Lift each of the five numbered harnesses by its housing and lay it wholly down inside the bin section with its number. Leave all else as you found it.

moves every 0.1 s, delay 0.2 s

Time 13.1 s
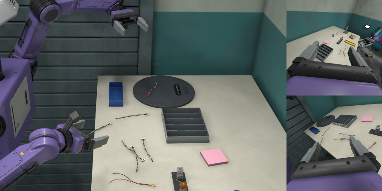C530 R469693527556533576577512438094e373703441 L500652639549519415414498450094e415626627

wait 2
L502501499500500499500
L506502497499499498500
L512504494499499496500e502501501
L517506492499498494500e502501502
L522508490499497492500e502501503
L526511487500495491500e503501502
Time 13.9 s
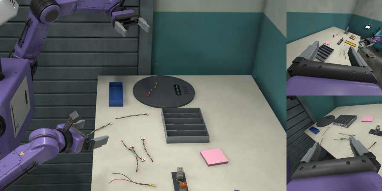C530 R469693527556533576577512438094e373703441 L501652638550517415414500449094e416626627

L529514485501494490500e504501501
L533519482502492489500e504502501
L535524480504491489500e505503502
L537530477506490489500e506503502
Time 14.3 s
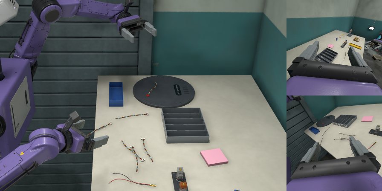C530 R469693527556533576577512438094e373703441 L511657633556510418417509445094e417627628

L537536475510489490500e506503502
L535543472513488492500e506503502
L532550469517488494500e506503501
L527556465521489496500e506503501
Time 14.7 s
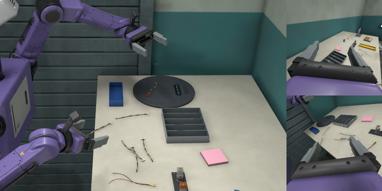C530 R469693527556533576577512438094e373703441 L523667624566507425426524437094e420628629

L521561462525491497500e506503502
L515563459529493499500e506504502
L512561458530494502500e507504502
L511554460528494505500e508505502
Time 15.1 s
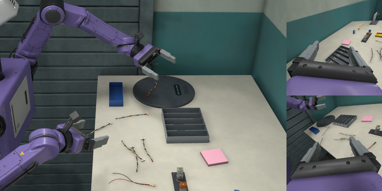C530 R469693527556533576577512438094e373703441 L532686612575519437436544437094e422630630

L512543463524493507500e509506503
L512534466519491510500e511507504
L509527467515490513500e511507505
L503523467512491516500e512508505
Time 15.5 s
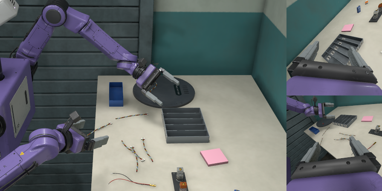C530 R469693527556533576577512438094e373703441 L535702600578537450439559448094e425631630

L495521465510494519500
L487519464508497521500e511509505
L479516463506499522500e510508505
L471514460505502524500e510508504
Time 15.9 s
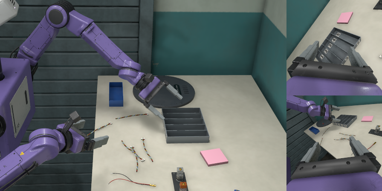C530 R469693527556533576577513438094e373703441 L536712587574559467433556452094e430635632

L466509460503505524500e510508505
L463505461502508524500e509508505
L460500463500509523500e508507505
L460496465499511522500e508507505
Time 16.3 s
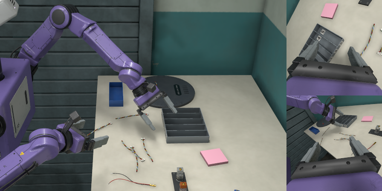C530 R469693527556533576577512438094e373703441 L526716574555578470419540457094e433637633

L461492468498511520500e507506505
L464490472497511518500e506506504
L467489476497510516500
L472489481497509513500
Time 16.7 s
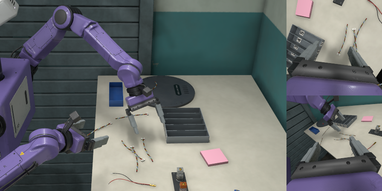C530 R469693527556533576577512438094e373703441 L511715563530589466407518468094e435639634

L477490485497507510500
L483492490497505508500
L490495494498503505500
L495498497
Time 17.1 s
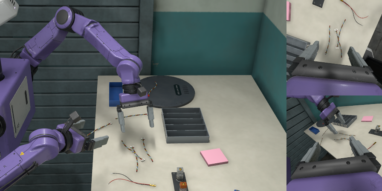C530 R469693527556533576577513438094e373703441 L502711557514591462403505477094e436640635

hold
hold
hold
hold
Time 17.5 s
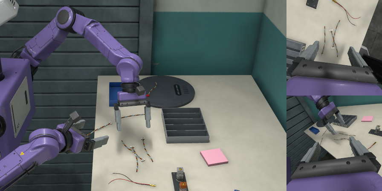C530 R469693527556533576577513438094e373703441 L500710556509591460402500479094e437640635

L500504501500498500500
L500510501500496500500
L500520501500495500500e507507506
L500528501500494500460e511512509
L500532500500495500460e512514508
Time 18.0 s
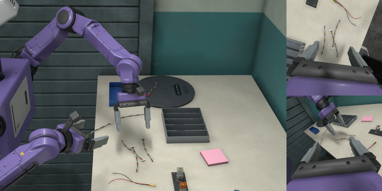C530 R469693527556533576577512438094e373703441 L500712556510591460403500476094e437641636

L500530501500496500460e509511504
L499523500500498500468e506507501
L499515500
L500508500
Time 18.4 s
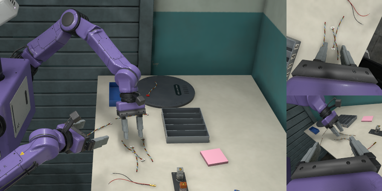C530 R469693527556533576577513438094e373703441 L500722556511591461404500471028e441645637

hold
hold
hold
hold
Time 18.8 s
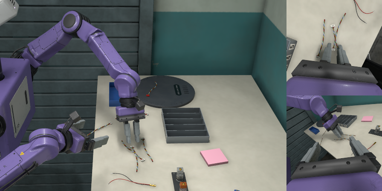C530 R469693527556533576577512438094e373703441 L500725556512591461404500471021e441646637

L500501501
L500502503
L500504504
L499504505
L499505505
L500504506
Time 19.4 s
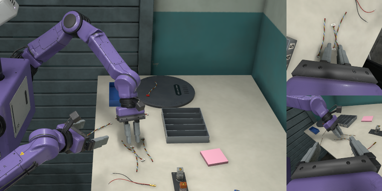C530 R469693527556533576577513438094e373703441 L500726557512591461404500471021e442646638

L500504506
L500504506
L500505505
L500505505
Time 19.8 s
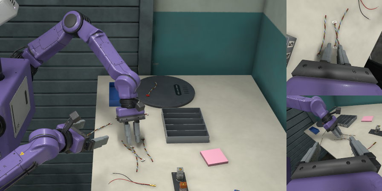C530 R469693527556533576577513438094e373703441 L500728559512591461404500471021e442646639

L500506504
L500506503
L500507501
L500507500
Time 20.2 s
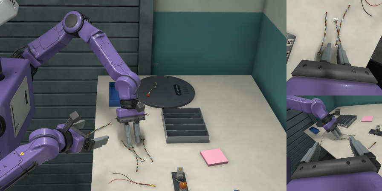C530 R469693527556533576577513438094e373703441 L500730561512591461404500471021e442647640

L500507500
L500507500
L500500500
hold
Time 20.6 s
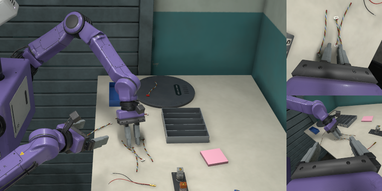C530 R469693527556533576577512438094e373703441 L500731561512591461404500471021e443648640

hold
hold
hold
hold
L497499498500500500523
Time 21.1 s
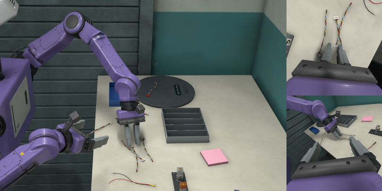C530 R469693527556533576577512438094e373703441 L500731561512591461404500471021e443648640

L495499496
hold
hold
hold
hold
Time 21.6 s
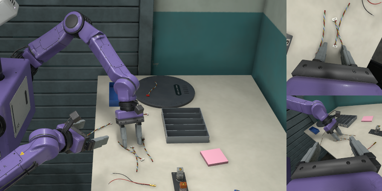C530 R469693527556533576577513438094e373703441 L499731560512591461404500471044e442647640

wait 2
L501500497500500500476
L501500495
L502500491
L503500490
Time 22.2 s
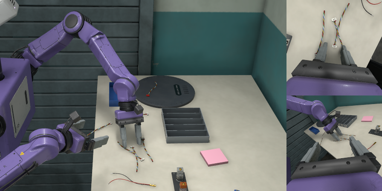C530 R469693527556533576577512438094e373703441 L499731559512591461404500471020e443647639

L503500492
hold
hold
L500499500499500499480
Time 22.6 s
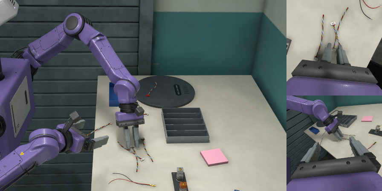C530 R469693527556533576577513438094e373703441 L499731556512591461404500471020e443648637

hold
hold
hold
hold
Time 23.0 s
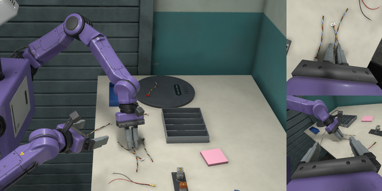C530 R469693527556533576577513438094e373703441 L499731556512591460404500471013e443648637

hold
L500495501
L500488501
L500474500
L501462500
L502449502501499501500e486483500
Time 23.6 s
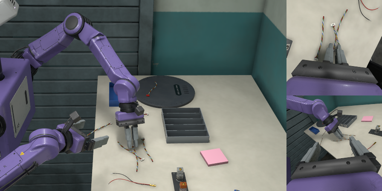C530 R469693527556533576577513438094e373703441 L499730556512591460404500471013e443648638

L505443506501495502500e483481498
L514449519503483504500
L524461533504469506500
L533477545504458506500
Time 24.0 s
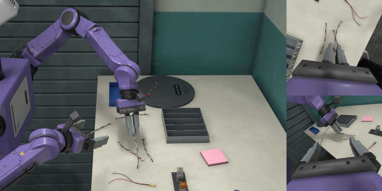C530 R469693527556533576577512438094e373703441 L501712557513591462405500467013e437641638

L537489552504452505500
L538496555503450503500
L538497556502449501500
L537498557501448499500
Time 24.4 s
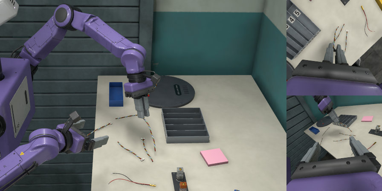C530 R469693527556533576577513438094e373703441 L512704572522594474432496427013e434638635

L536499557500449497500
L534502553498452495500
L530507547498458494500
L524517535498469494500
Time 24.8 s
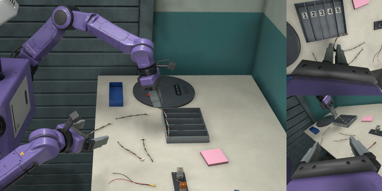C530 R469693527556533576577512438094e373703441 L526703590533594491485496401013e434638632

L517527522499481496500
L512534511
L509537505
L506533501503505499500
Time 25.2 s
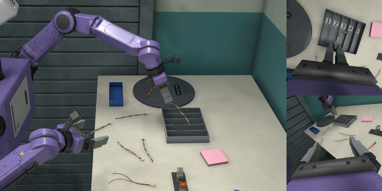C530 R469693527556533576577512438094e373703441 L534708600539592501518494402013e436640630

L504528499505510500500
L502520498505512500500
L501514499504510501500
L500508500503507500500
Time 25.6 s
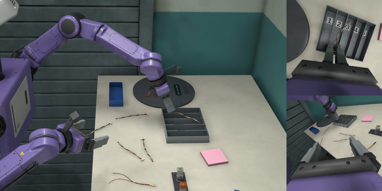C530 R469693527556533576577513438094e373703441 L536719601540592503515496401013e440644630

hold
hold
hold
L500495500499499500500
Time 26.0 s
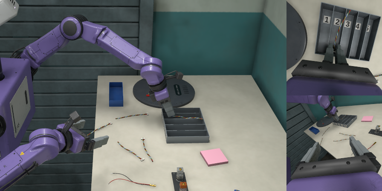C530 R469693527556533576577513438094e373703441 L537723601540592502506500400013e441646630

L500490500498497500500
L500480500497494500500
L499474501496491500500
L498475501495489500500e492491496
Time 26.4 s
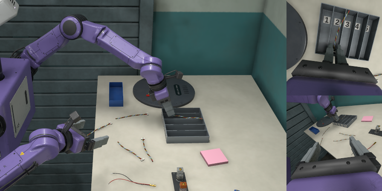C530 R469693527556533576577513438094e373703441 L537721601540592502508499400013e440645631

L498480502495487499500e492492495
L498488502495489500500
L499493501497491500500
L499496501498495500500
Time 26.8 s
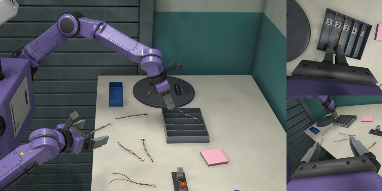C530 R469693527556533576577512438094e373703441 L536713601540592502521493402013e438642630

hold
hold
hold
hold
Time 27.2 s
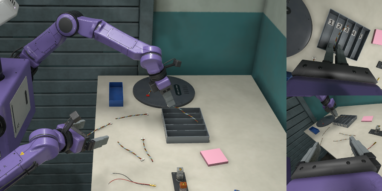C530 R469693527556533576577513438094e373703441 L536712602540592502526491404013e438642630

L501496500
L502489500
L503478501
L505469501
L509466501500501500500
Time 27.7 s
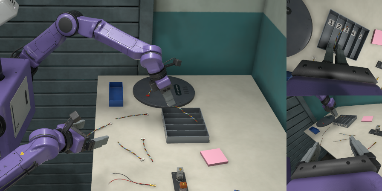C530 R469693527556533576577513438094e373703441 L536710602540592502526491404013e437642630

L513470501501502500500
L513479501501503500500
L512488501
hold
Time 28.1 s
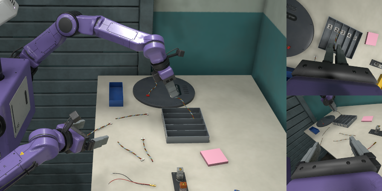C530 R469693527556533576577512438094e373703441 L539700602540592502525491404013e438642629

L503497500501501500500
L501499500
hold
hold
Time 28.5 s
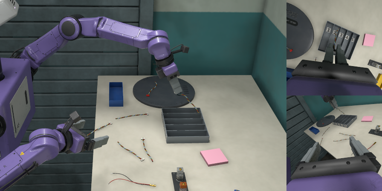C530 R469693527556533576577513438094e373703441 L542697602540592502523492403013e440645628

hold
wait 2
L500504500
L501509501
L501519501499499500500
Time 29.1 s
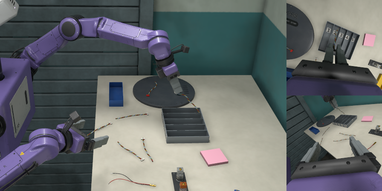C530 R469693527556533576577513438094e373703441 L542697602540592502523493403013e441645628

L501527501
L498535500500500499500e500500501
L493538499501503499500e498497501
L489537498502506500500
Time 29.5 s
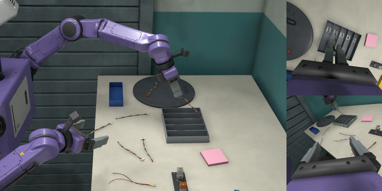C530 R469693527556533576577513438094e373703441 L542704602539592502524492403013e441646629

L487533498503508500500
L489529498504509501500
L491525498505510501500
L494519499504509501500
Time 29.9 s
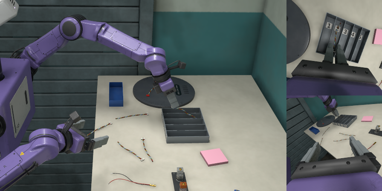C530 R469693527556533576577513438094e373703441 L539715602540592502518494402013e441645629

L496513499503507500500
L497507500502505500500
hold
hold
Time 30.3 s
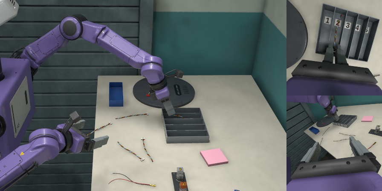C530 R469693527556533576577513438094e373703441 L537722601540592502508499400013e441645630

hold
hold
L499501499
L498502499
L498504499
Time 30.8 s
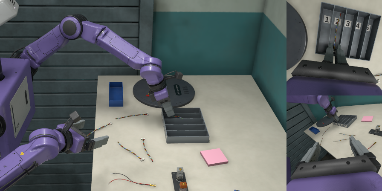C530 R469693527556533576577513438094e373703441 L536723601540592502506500400013e441645630

L499505500
L500507500
L500507500
L500507500
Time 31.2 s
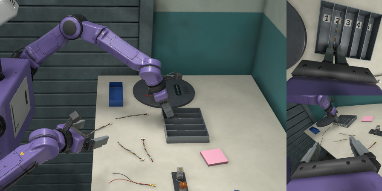C530 R469693527556533576577512438094e373703441 L536725601540592502506500400013e441646630

L500506500
L500507500
L500507500
L500507500
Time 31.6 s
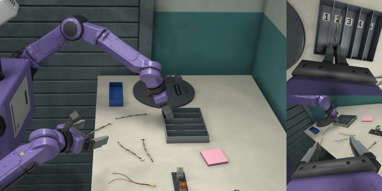C530 R469693527556533576577513438094e373703441 L536727601540592502506500400013e442646630

L500506501
L500506501
L500505501500499500510
L500504500500499500503
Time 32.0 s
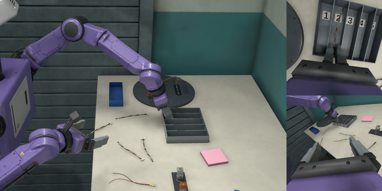C530 R469693527556533576577513438094e373703441 L536729601540592502506500400013e442647630

hold
hold
L500499500
hold
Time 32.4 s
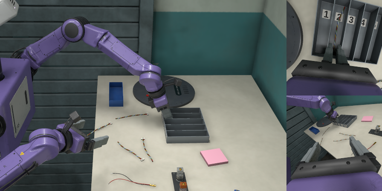C530 R469693527556533576577513438094e373703441 L536730601540592503506500400016e443648630

hold
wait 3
L500494500
L500488500
L500480500
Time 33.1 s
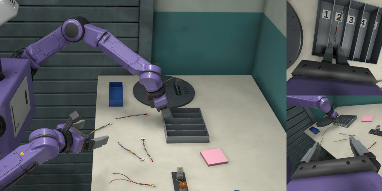C530 R469693527556533576577513438094e373703441 L536730601540592503506500400016e442647630

L499475499500502500500e493491500
L496470495500507502500
L492469488501515504514
L486477478502528506500
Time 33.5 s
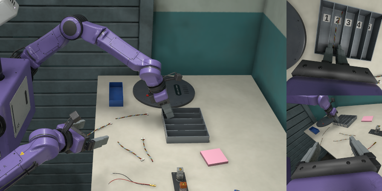C530 R469693527556533576577513438094e373703441 L536722601540592502504500400016e440645630

L480487469502540507500
L475496462501548507500
L472500460500551506500e504506517
L471501459498552504500e505508516
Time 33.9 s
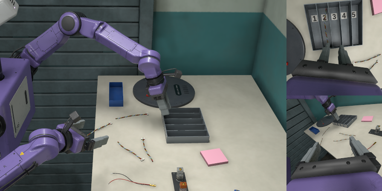C530 R469693527556533576577513438094e373703441 L530716593533594492471502404030e440644634

L469502460496553502500e506510516
L470504462495551499500
L471506465493548497500
L474511470493541496500
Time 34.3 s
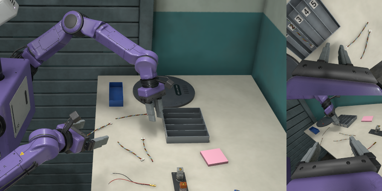C530 R469693527556533576577513438094e373703441 L518717579516595473417498444030e442647641

L479514476493534496500
L485514483495524497500
L491512489496515498500
L495508494
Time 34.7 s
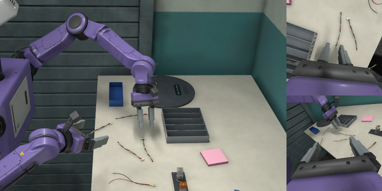C530 R469693527556533576577512438094e373703441 L511720571507592462402499481030e444651645

hold
hold
hold
hold
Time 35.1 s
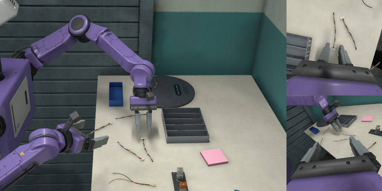C530 R469693527556533576577512438094e373703441 L509723569504591459400500490030e446654646

L500504500
L500510500
L500517501500499500500
L500521501500498500500
L500519501
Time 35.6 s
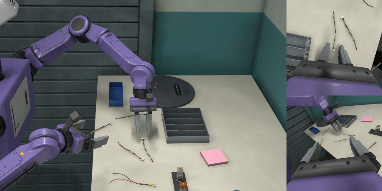C530 R469693527556533576577512438094e373703441 L509725569504591459401500490030e447655647

L500515500
hold
hold
hold
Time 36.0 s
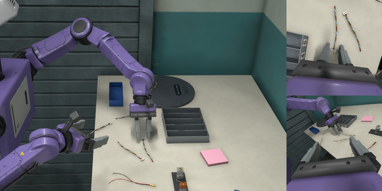C530 R469693527556533576577513438094e373703441 L509731569505591459401500488030e448657647

L500500500500500500470
hold
L500500500
hold
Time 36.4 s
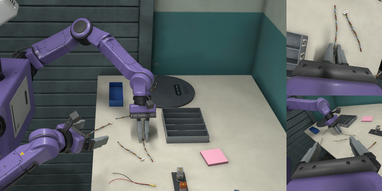C530 R469693527556533576577512438094e373703441 L509731569505591459401500488013e448657647

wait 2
L500495500
L500488500e497493498
L500475500e494488498
L500463500e491484497
L499451500
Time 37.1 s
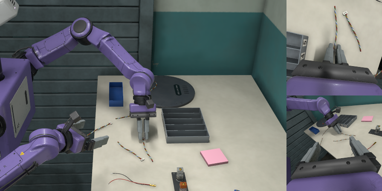C530 R469693527556533576577513438094e373703441 L509729569505591459401500488013e447655646

L501442501
L504437503502495501500
L511439507503487502500
L522453514506474504500
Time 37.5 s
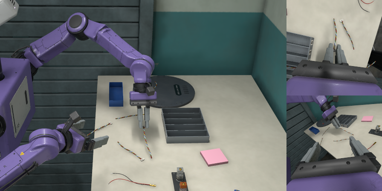C530 R469693527556533576577513438094e373703441 L509715569505591459401500488013e444650646

L532470521508463504500e495489470
L538485525508455503500e498494468
L540493528507451501500e501499469
L541497530506450498500e503503472
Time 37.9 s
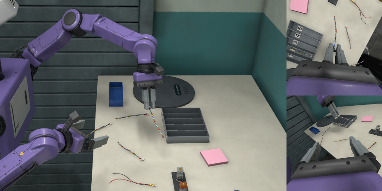C530 R469693527556533576577512438094e373703441 L515698573511594466407498464013e441645640

L540498531504450496500
L538499530502452494500
L534500528501455493500
L529504524500462492500
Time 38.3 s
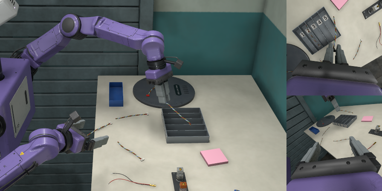C530 R469693527556533576577512438094e373703441 L531696583527595486448503415013e442647628

L523507519500469492500
L515510513500480494500
L508510508500489497500
L503507504
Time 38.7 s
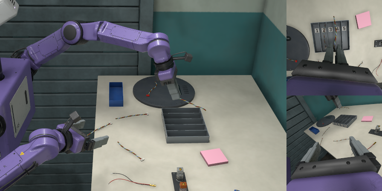C530 R469693527556533576577512438094e373703441 L541697590538592500489505401013e443650624

L501504501
hold
hold
hold
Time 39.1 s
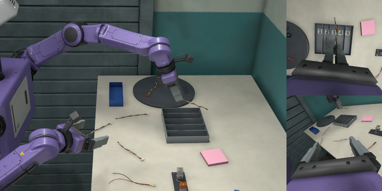C530 R469693527556533576577513438094e373703441 L542699591540592502495505400013e444650624

L496503500
L491507499
L482516498500501500500
L477525497e485481508
L482536498e491489505
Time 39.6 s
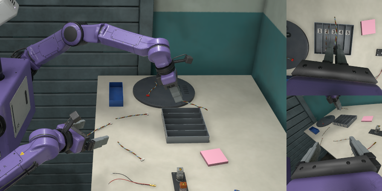C530 R469693527556533576577513438094e373703441 L541700591540592502495505400013e443649624

L491543500
L499543501499496500500
L503539502497492500500
L503528501496491499500
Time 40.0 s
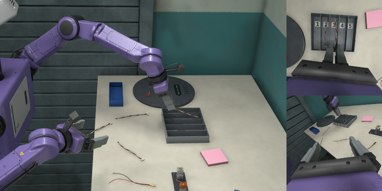C530 R469693527556533576577512438094e373703441 L535713591540592502494505400013e441646627

L501518501496491499500
L500509501
L500504501
hold
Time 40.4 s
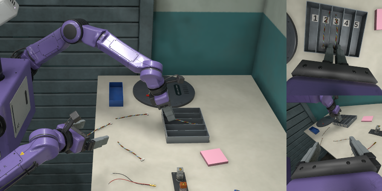C530 R469693527556533576577512438094e373703441 L536722591540592502505501400013e443648626

hold
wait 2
L500501500
L500503501
L500505501
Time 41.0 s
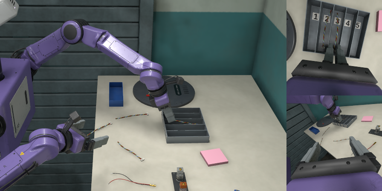C530 R469693527556533576577513438094e373703441 L536723591540592502506500400013e443648626

L500506501
L500507500
L500507500
L500507500
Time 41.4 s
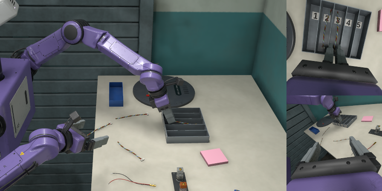C530 R469693527556533576577513438094e373703441 L536724591540592502506500400013e443649626

L500506500
L500506500
L500506500
L500507500
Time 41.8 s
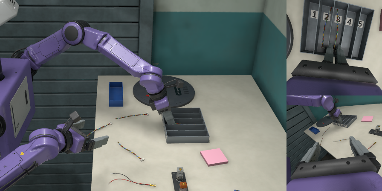C530 R469693527556533576577513438094e373703441 L536727591540592502506500400013e444650626

L500507500
L500506500
L500505500500500500510
L499503500500500500503
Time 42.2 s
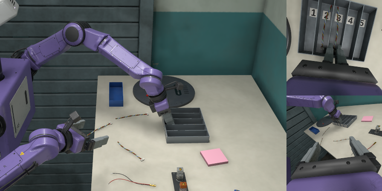C530 R469693527556533576577513438094e373703441 L537729591540592502506500400013e444651626

hold
hold
hold
hold
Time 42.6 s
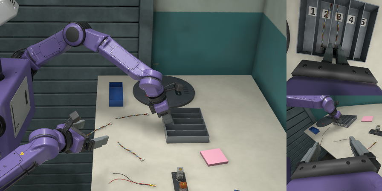C530 R469693527556533576577513438094e373703441 L536730591540592503506500400016e444651626

hold
L500494500
L500487500
L500479500
L500473500500501500500
L499469502503508502500e494491501
L496469503507517504514
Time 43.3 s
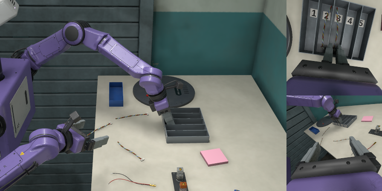C530 R469693527556533576577513438094e373703441 L536726591540592502506500400016e443649627

L492478505512530506500
L489488506515540508500
L487497507516547509500
L486501508516550510500
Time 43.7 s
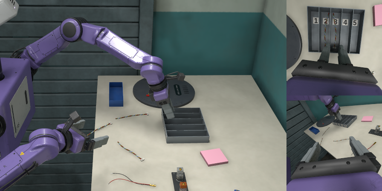C530 R469693527556533576577513438094e373703441 L535716592537593502483509402030e442646629

L485502509516552509500
L484502510515553509500e499500515
L483502511513553509500e498499515
L482502511512553509500
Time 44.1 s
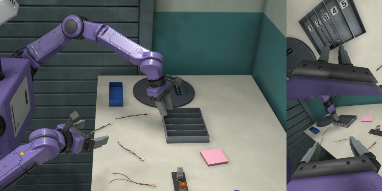C530 R469693527556533576577513438094e373703441 L530716595529596502430522432030e442647635

L481502512511553509500
L481502513510553509500
L481502514509553509500
L481502515508554509500
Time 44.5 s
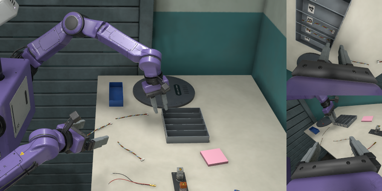C530 R469693527556533576577513438094e373703441 L524717600520598501403520489030e442647641

L482502516506554509500e497501517
L482503517505554508500e496501517
L483505517504553508500e497502517
L483509517503550507500e498504517
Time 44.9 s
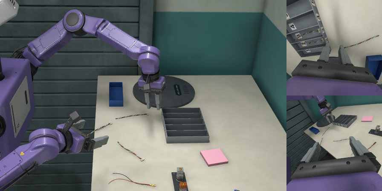C530 R469693527556533576577513438094e373703441 L518718605511599500414509551030e441647648

L487511515502544507500
L489514513501536506500
L493513509500526504500
L495510506500517502500
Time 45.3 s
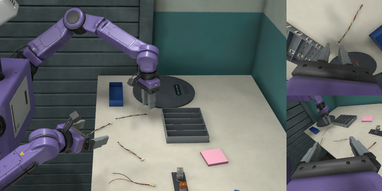C530 R469693527556533576577512438094e373703441 L514720610504600500450502587030e441648652

L497506503500510501500
hold
hold
hold
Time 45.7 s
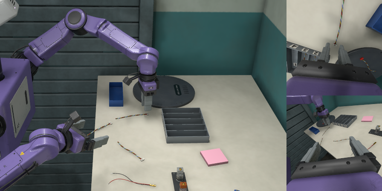C530 R469693527556533576577512438094e373703441 L512724613500600500474500597030e441650655

hold
L499504501500502500500
L499509501500504500500
L498517502500507500500
L498521502500508500500
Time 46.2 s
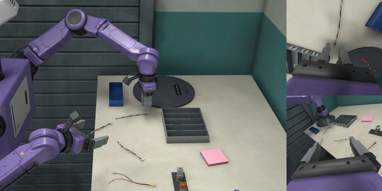C530 R469693527556533576577512438094e373703441 L512725613500600500476500597030e442650655

L498520502
L499515501
hold
hold
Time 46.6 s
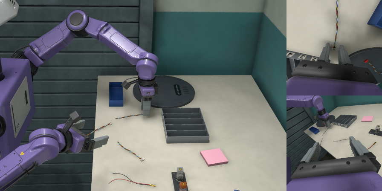C530 R469693527556533576577513438094e373703441 L511731614500600500483500599030e442652657

hold
L499500500500500500470
hold
L500500500
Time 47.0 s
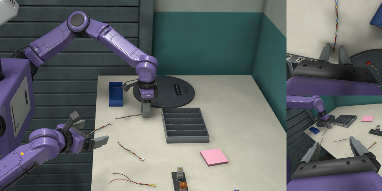C530 R469693527556533576577513438094e373703441 L511733614500600500484500599030e443653657

hold
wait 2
L500494500
L500486500
L500472500
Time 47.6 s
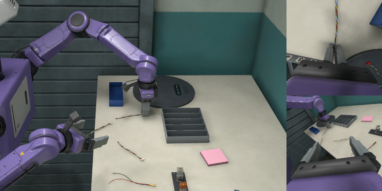C530 R469693527556533576577513438094e373703441 L511733614500600500484500599013e443653657

L500459499500499500500
L501446497500494500500e489480489
L503441493500487500500
L507452486500473498500
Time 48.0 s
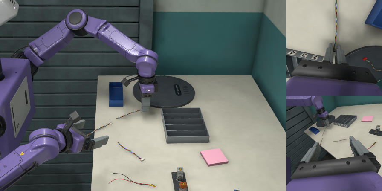C530 R469693527556533576577513438094e373703441 L511723614500600500483500599013e440649656

L510470479500460497500
L513488476499451497500
L515498475499448496500
L516502475498447496500e508502474
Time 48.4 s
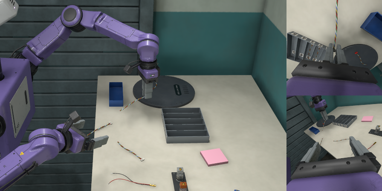C530 R469693527556533576577512438094e373703441 L513708609503600500451501587013e439645648

L516504476497446495500e508502473
L517504477496446495500
L517504478496446495500
L518504479495447495500
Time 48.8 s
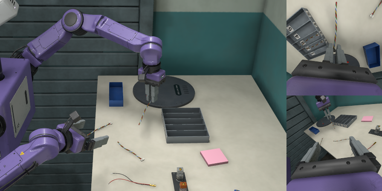C530 R469693527556533576577512438094e373703441 L517708601506600501413505549013e441646641

L517504479495447495500
L517504481494447495500
L517504482494446495500e506510475
L517503483493446495500e505510476
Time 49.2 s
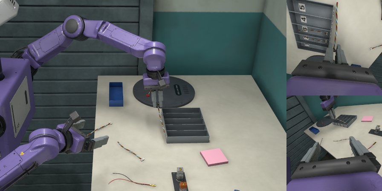C530 R469693527556533576577512438094e373703441 L524710592511599501403511480013e444649631

L516503483492447495500e505511477
L515503484492447495500
L514506485492448495500
L515514487492451495500
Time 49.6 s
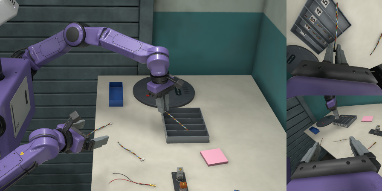C530 R469693527556533576577512438094e373703441 L529711586516599501435511425013e446653623

L515523489492457495500
L514529493494467496500
L512529498495476498500
L507522500496484499500
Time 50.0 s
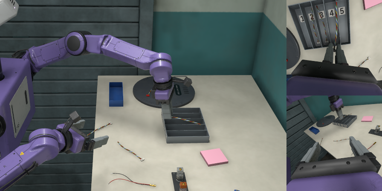C530 R469693527556533576577512438094e373703441 L534716581520598501485504401013e448660618

L504513502497488499500
hold
L500502501
hold
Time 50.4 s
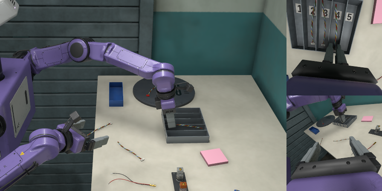C530 R469693527556533576577513438094e373703441 L536723581521598501503500400013e449663617

hold
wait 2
L499502500
L499504500
L500506500
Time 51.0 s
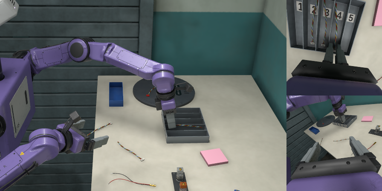C530 R469693527556533576577513438094e373703441 L536724581521598501506500400013e449663618

L500506500
L500507500
L500506500
L500506500
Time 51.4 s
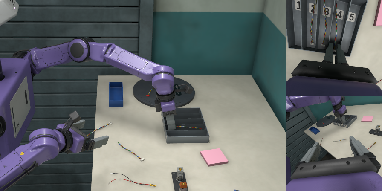C530 R469693527556533576577513438094e373703441 L536726581521598501506500400013e450663618

L500506500
L500507500
L500507500
L500507500
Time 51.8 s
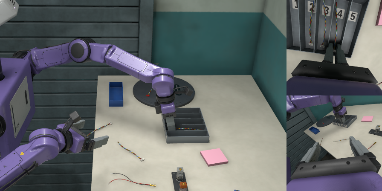C530 R469693527556533576577513438094e373703441 L536728581521598501506500400013e450664618

L500506500
L500506500
L500504500500500500510
L499503500500500500503
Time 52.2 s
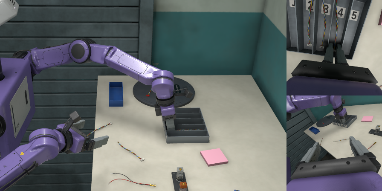C530 R469693527556533576577513438094e373703441 L536730581521598501506500400013e450665618

hold
L500501500
hold
hold
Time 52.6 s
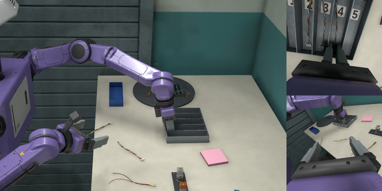C530 R469693527556533576577513438094e373703441 L536731581521598501506500400016e450665618

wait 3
L500493500
L500487500
L500478500
L498473500500501500500
L492469501502509501500e492483499
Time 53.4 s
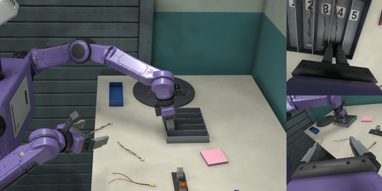C530 R469693527556533576577513438094e373703441 L536729581521598501506500400016e450664618

L484469502503519503514
L472477503505533504500
L462487504506544506500
L455496504507552506500
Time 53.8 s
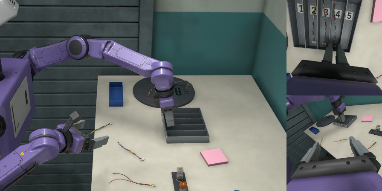C530 R469693527556533576577513438094e373703441 L534720581520598501497502400027e448659618

L452500504506555507500
L450501504505556506500e481473530
L449501505504556506500
L448501506504556506500
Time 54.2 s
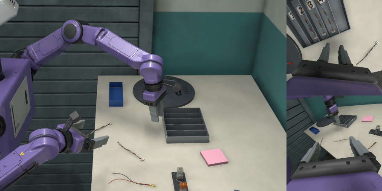C530 R469693527556533576577513438094e373703441 L518717584513599499438507422030e441645631

L448502508503556506500
L448502509502556505500
L447503509500556505500e483491536
L448504510499554505500
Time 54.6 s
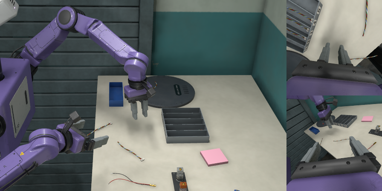C530 R469693527556533576577513438094e373703441 L503717586507600498405506469030e437641639

L451507511499552504500
L457511510498546504500
L465515509498538503500
L475515506499527503500
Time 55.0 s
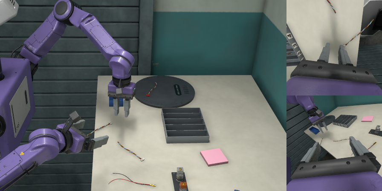C530 R469693527556533576577513438094e373703441 L486718591500600495405502532030e432638652

L484513504499518502500
L491508502
hold
L498501501500501500500
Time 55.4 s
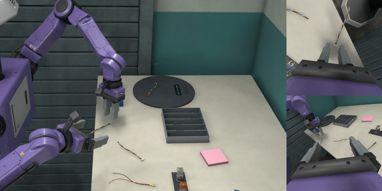C530 R469693527556533576577513438094e373703441 L476723594495600495423500564030e431640659

hold
hold
hold
L500504500501501499500
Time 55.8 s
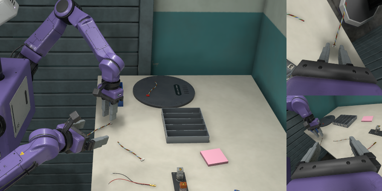C530 R469693527556533576577513438094e373703441 L475724594495600494426500567030e431641660

L499509500503503498500
L498517500504504497500e502497490
L498521500505504496500
L498520500504503497500
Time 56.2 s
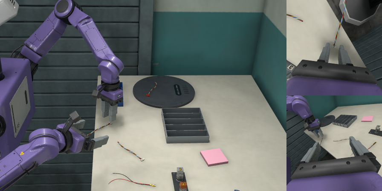C530 R469693527556533576577512438094e373703441 L475727594497600497427500569030e431640659

L499515500502502498500
L500509500
hold
hold
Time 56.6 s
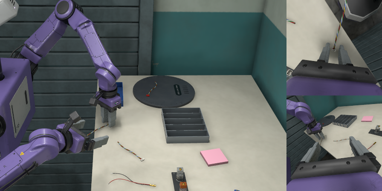C530 R469693527556533576577513438094e373703441 L475732594500600500429500571030e432640656

L500500500500500500470
hold
hold
hold
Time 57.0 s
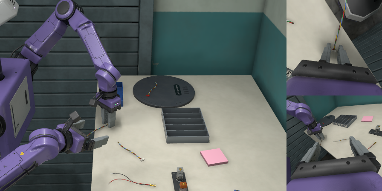C530 R469693527556533576577512438094e373703441 L475733594500600500429500571013e432640656

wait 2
L500494500
L500485500
L500470500
L500456500500499500500
L505443497500493499500
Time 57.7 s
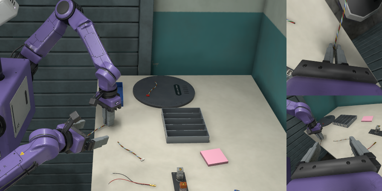C530 R469693527556533576577513438094e373703441 L475730594500600500429500571013e431639657

L513440494500485498500e483483489
L526452488500471497500
L538469484500458495500
L546485481499449494500
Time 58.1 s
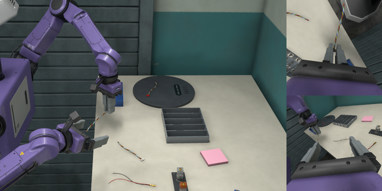C530 R469693527556533576577512438094e373703441 L477711593502600500422501563013e425634655

L550495481497446492500e515502461
L551500482496445492500e516506461
L551502483495444491500e517509462
L551504484494444491500e518513463
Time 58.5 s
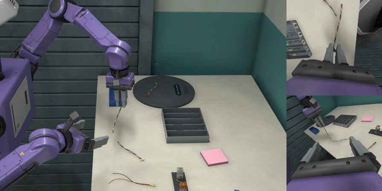C530 R469693527556533576577513438094e373703441 L492706586508600501401507510013e430635641

L550505485493445491500e518516465
L550507486491445491500e519519466
L549508487490445491500
L548510488489445490500
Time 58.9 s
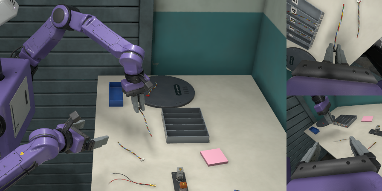C530 R469693527556533576577512438094e373703441 L509707579516599501417514447013e435640628

L547512488489446490500
L545516489488449491500
L542521491489454492500
L535528494491466493500
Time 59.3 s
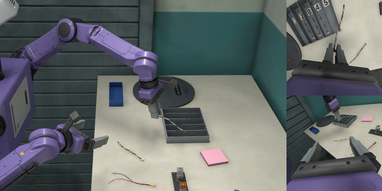C530 R469693527556533576577512438094e373703441 L523709575523597501460511409013e440647620

L526532497494479495500
L516529499497490497500
L509521501
L504512501
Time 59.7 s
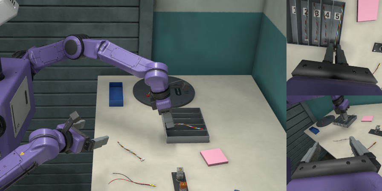C530 R469693527556533576577513438094e373703441 L535719571529596502504500400013e447661613

hold
hold
hold
hold
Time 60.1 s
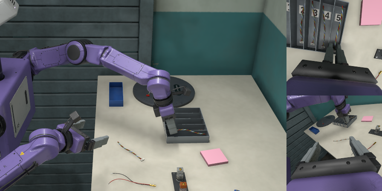C530 R469693527556533576577513438094e373703441 L537723571530595502506500400013e448663612

L501501500
L501502500
L501504500
L500506500
L500507500
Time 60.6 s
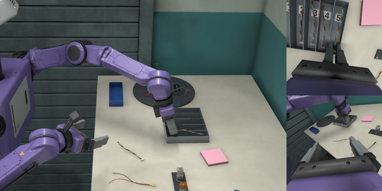C530 R469693527556533576577513438094e373703441 L537724571530595502506500400013e448664612

L500507500
L500506500
L500506500
L500506500
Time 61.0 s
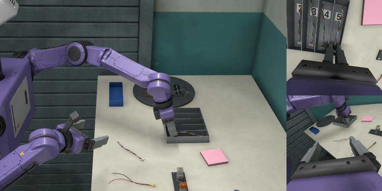C530 R469693527556533576577513438094e373703441 L537726571530595502506500400013e448664612

L500507500
L500507500
L499507500
L499506501
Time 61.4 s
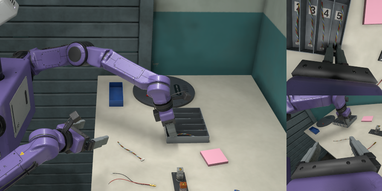C530 R469693527556533576577513438094e373703441 L537728571530595502506500400013e449665612

L500506501
L500504500500500500510
L500503500500500500503
hold
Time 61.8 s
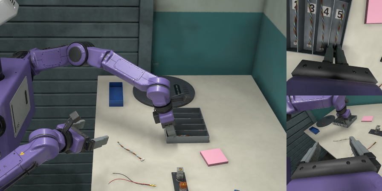C530 R469693527556533576577512438094e373703441 L537730572530595502506500400018e449666613

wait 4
L500499500
hold
hold
hold
L500494500
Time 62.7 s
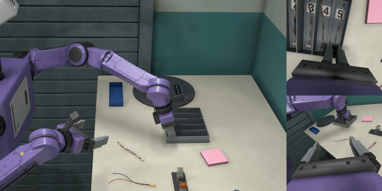C530 R469693527556533576577513438094e373703441 L537730571530595502506500400016e449666613

L500488500
L500480500e496494496
L499475500500498500500
L497469497498492500500
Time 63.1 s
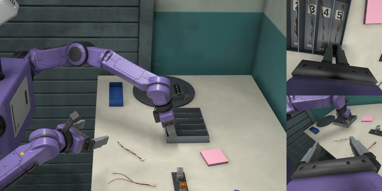C530 R469693527556533576577513438094e373703441 L537727571530595502506500400016e449665612

L493469493495484501514
L488477488491472503500
L483487484487461504500e497497497
L480496480485453504500e498497498
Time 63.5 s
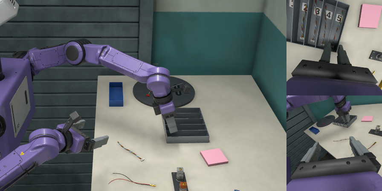C530 R469693527556533576577513438094e373703441 L535717570529596502522495403030e447662610

L478500479486450505500e496496498
L476501478486449505500e498495497
L475502477487448506500e496496495
L475502476488448506500e497497495
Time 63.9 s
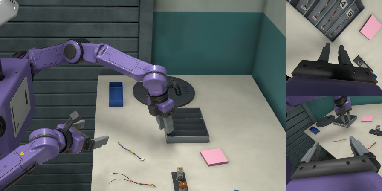C530 R469693527556533576577512438094e373703441 L528717563522598500571484432030e446661609

L475503475489448506500e497498494
L474503474490448506500e498499495
L474504473491448507500e497502493
L475506473492449507500e499505493
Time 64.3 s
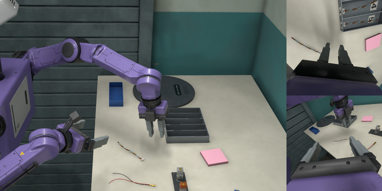C530 R469693527556533576577513438094e373703441 L519717555515599498598485488030e444660608

L477509474493452507500e500507492
L480512477494458506500e499506492
L484514481495465505500e499505492
L488513486497475504500e500505495
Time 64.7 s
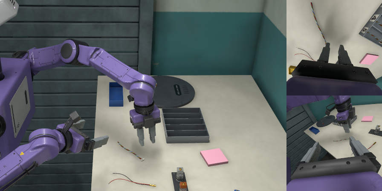C530 R469693527556533576577513438094e373703441 L511720547509600497592493539030e444661606

L492511491498484502500e503504498
L496507495499492501500
hold
hold
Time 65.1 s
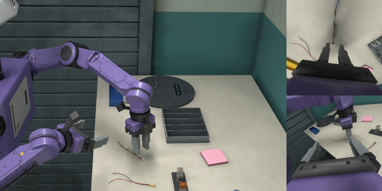C530 R469693527556533576577513438094e373703441 L507724543506600496577498564030e444663604

L500500500
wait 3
Le506507507
Le510512512
L500500500e513516514
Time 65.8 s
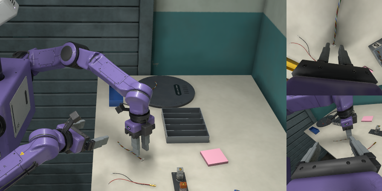C530 R469693527556533576577513438094e373703441 L507724543506600496576498565030e444663604

Le512517513
Le511518511
Le510520509
Le509521507
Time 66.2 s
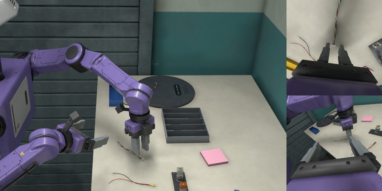C530 R469693527556533576577512438094e373703441 L506724543506600496576498565030e449669609

Le508521506
Le507521504
L500502501500499501500e505520501
L500506501501498502500e502516495
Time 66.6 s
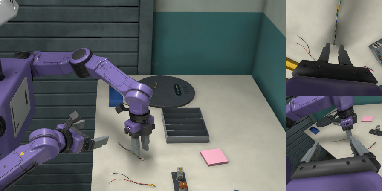C530 R469693527556533576577513438094e373703441 L507724543506600496576498565030e451674610

L500512501502498503500e499513489
L499518500503498504500e497512484
L499520499503498504500e497511482
L500517500
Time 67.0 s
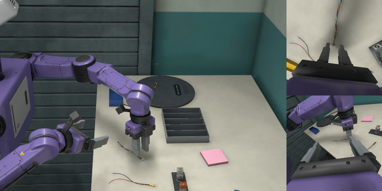C530 R469693527556533576577512438094e373704441 L507727543503600497575500566030e452681608

L500512500
hold
L500503500501500500500
hold
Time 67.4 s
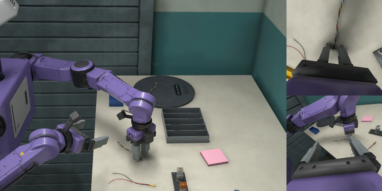C530 R469693527556533576577513438094e373703441 L506732543500600499574500567030e451684606

L500500500500500500470
hold
hold
hold
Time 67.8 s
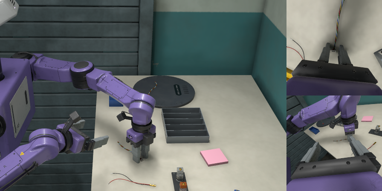C530 R469693527556533576577513438094e373703441 L506733542500600500574500567015e451684605

hold
hold
L499493500
L498485501
L495470503
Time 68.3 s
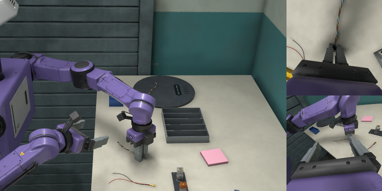C530 R469693527556533576577513438094e373703441 L506732543500600500574500567013e451684606

L492457506
L489445513500503500500
L487441521501508500500
L495451535501523498500
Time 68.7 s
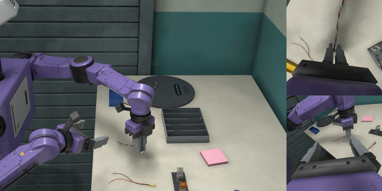C530 R469693527556533576577513438094e373703441 L505722544501600500574500567013e451679607

L505465549502537497500
L516482558503548496500
L521493561504553496500
L524499560505555495500
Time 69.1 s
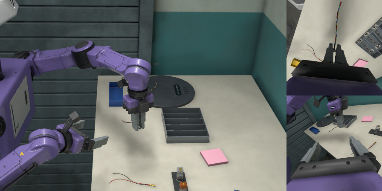C530 R469693527556533576577513438094e373703441 L505706556504600500590497543013e452669619

L525501559505555495500
L525502558507556495500
L525503557508556495500
L524504555509555495500
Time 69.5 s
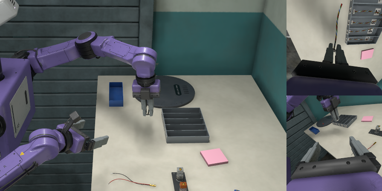C530 R469693527556533576577513438094e373703441 L515706578511599501595490472013e453666639

L524506554509555495500
L523507553510555495500
L522509552511554495500
L521515546511548496500
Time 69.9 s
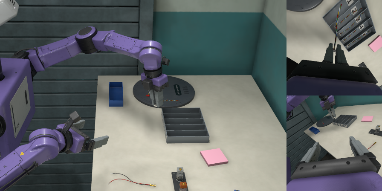C530 R469693527556533576577513438094e373703441 L523707594517599501564490424013e452666647

L519523538510540496500
L516531525507526498500
L512535513504515499500
L508530505
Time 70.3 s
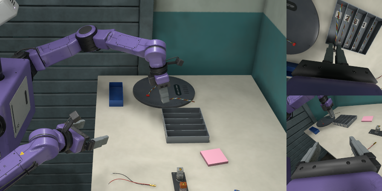C530 R469693527556533576577512438094e373703441 L532714610523597502512499401013e451670657

L505521502
L503511501
L501505500
hold
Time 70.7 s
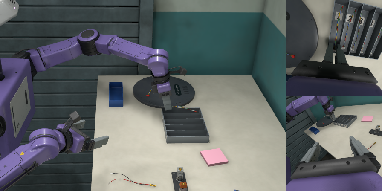C530 R469693527556533576577513438094e373703441 L534723611524597502506500400013e452674657

hold
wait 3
L500502500
L499504501
L499505501
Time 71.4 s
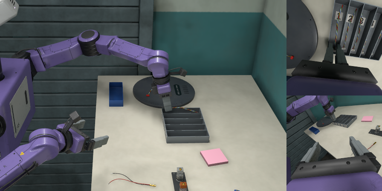C530 R469693527556533576577512438094e373703441 L534723611524597502506500400013e452674657

L500506501
L500506500
L500507500
L500507500
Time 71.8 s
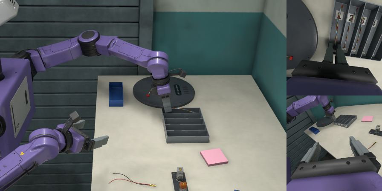C530 R469693527556533576577512438094e373703441 L534725611524597502506500400013e452675658

L500507500
L500506500
L500506500
L500506500
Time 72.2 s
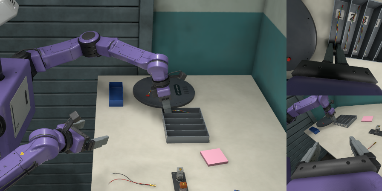C530 R469693527556533576577513438094e373703441 L534727611524597502506500400013e452676658

L500507500
L500506500
L500504500500500499510
L500502500500500499503
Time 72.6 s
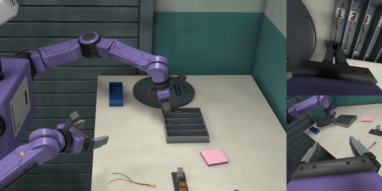C530 R469693527556533576577513438094e373703441 L534730611524597502506500400013e453677658

hold
hold
hold
hold
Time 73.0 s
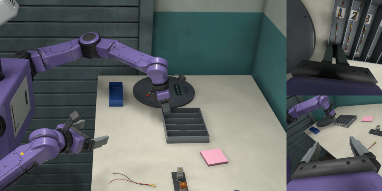C530 R469693527556533576577513438094e373703441 L534731611524597502506500400016e453677659

hold
L500494500
L500487500
L500479500
L499472500
L497464499500500499500
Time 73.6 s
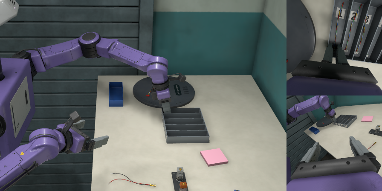C530 R469693527556533576577513438094e373703441 L534729611525597502506500400016e452676659

L494457498500500497540
L487451494501500493540
L481448491501500489527
L477453489502500487500
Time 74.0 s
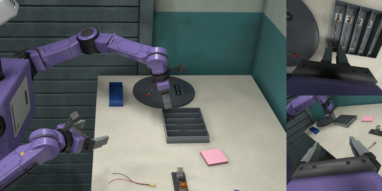C530 R469693527556533576577513438094e373703441 L533716611527596502506500400049e450669659

L477462489502500487500
L482474491501500490500
L487483494501500493500
L493491497500500496500
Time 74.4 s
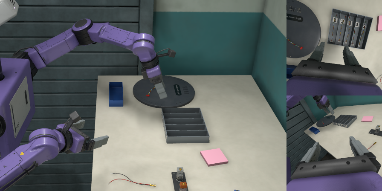C530 R469693527556533576577512438094e373703441 L526701607541591503506500400060e445663666

hold
hold
hold
hold
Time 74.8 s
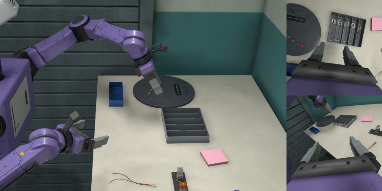C530 R469693527556533576577513438094e373703441 L523697606545589503506500400060e443662667

hold
hold
hold
hold
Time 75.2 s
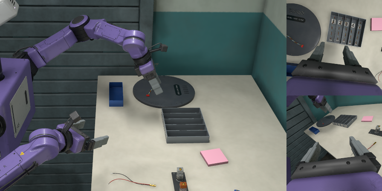C530 R469693527556533576577513438094e373703441 L523697606545589503506500400060e443662667

hold
hold
hold
hold
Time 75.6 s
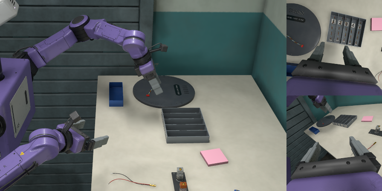C530 R469693527556533576577513438094e373703441 L523697606545589503506500400060e443662667

done
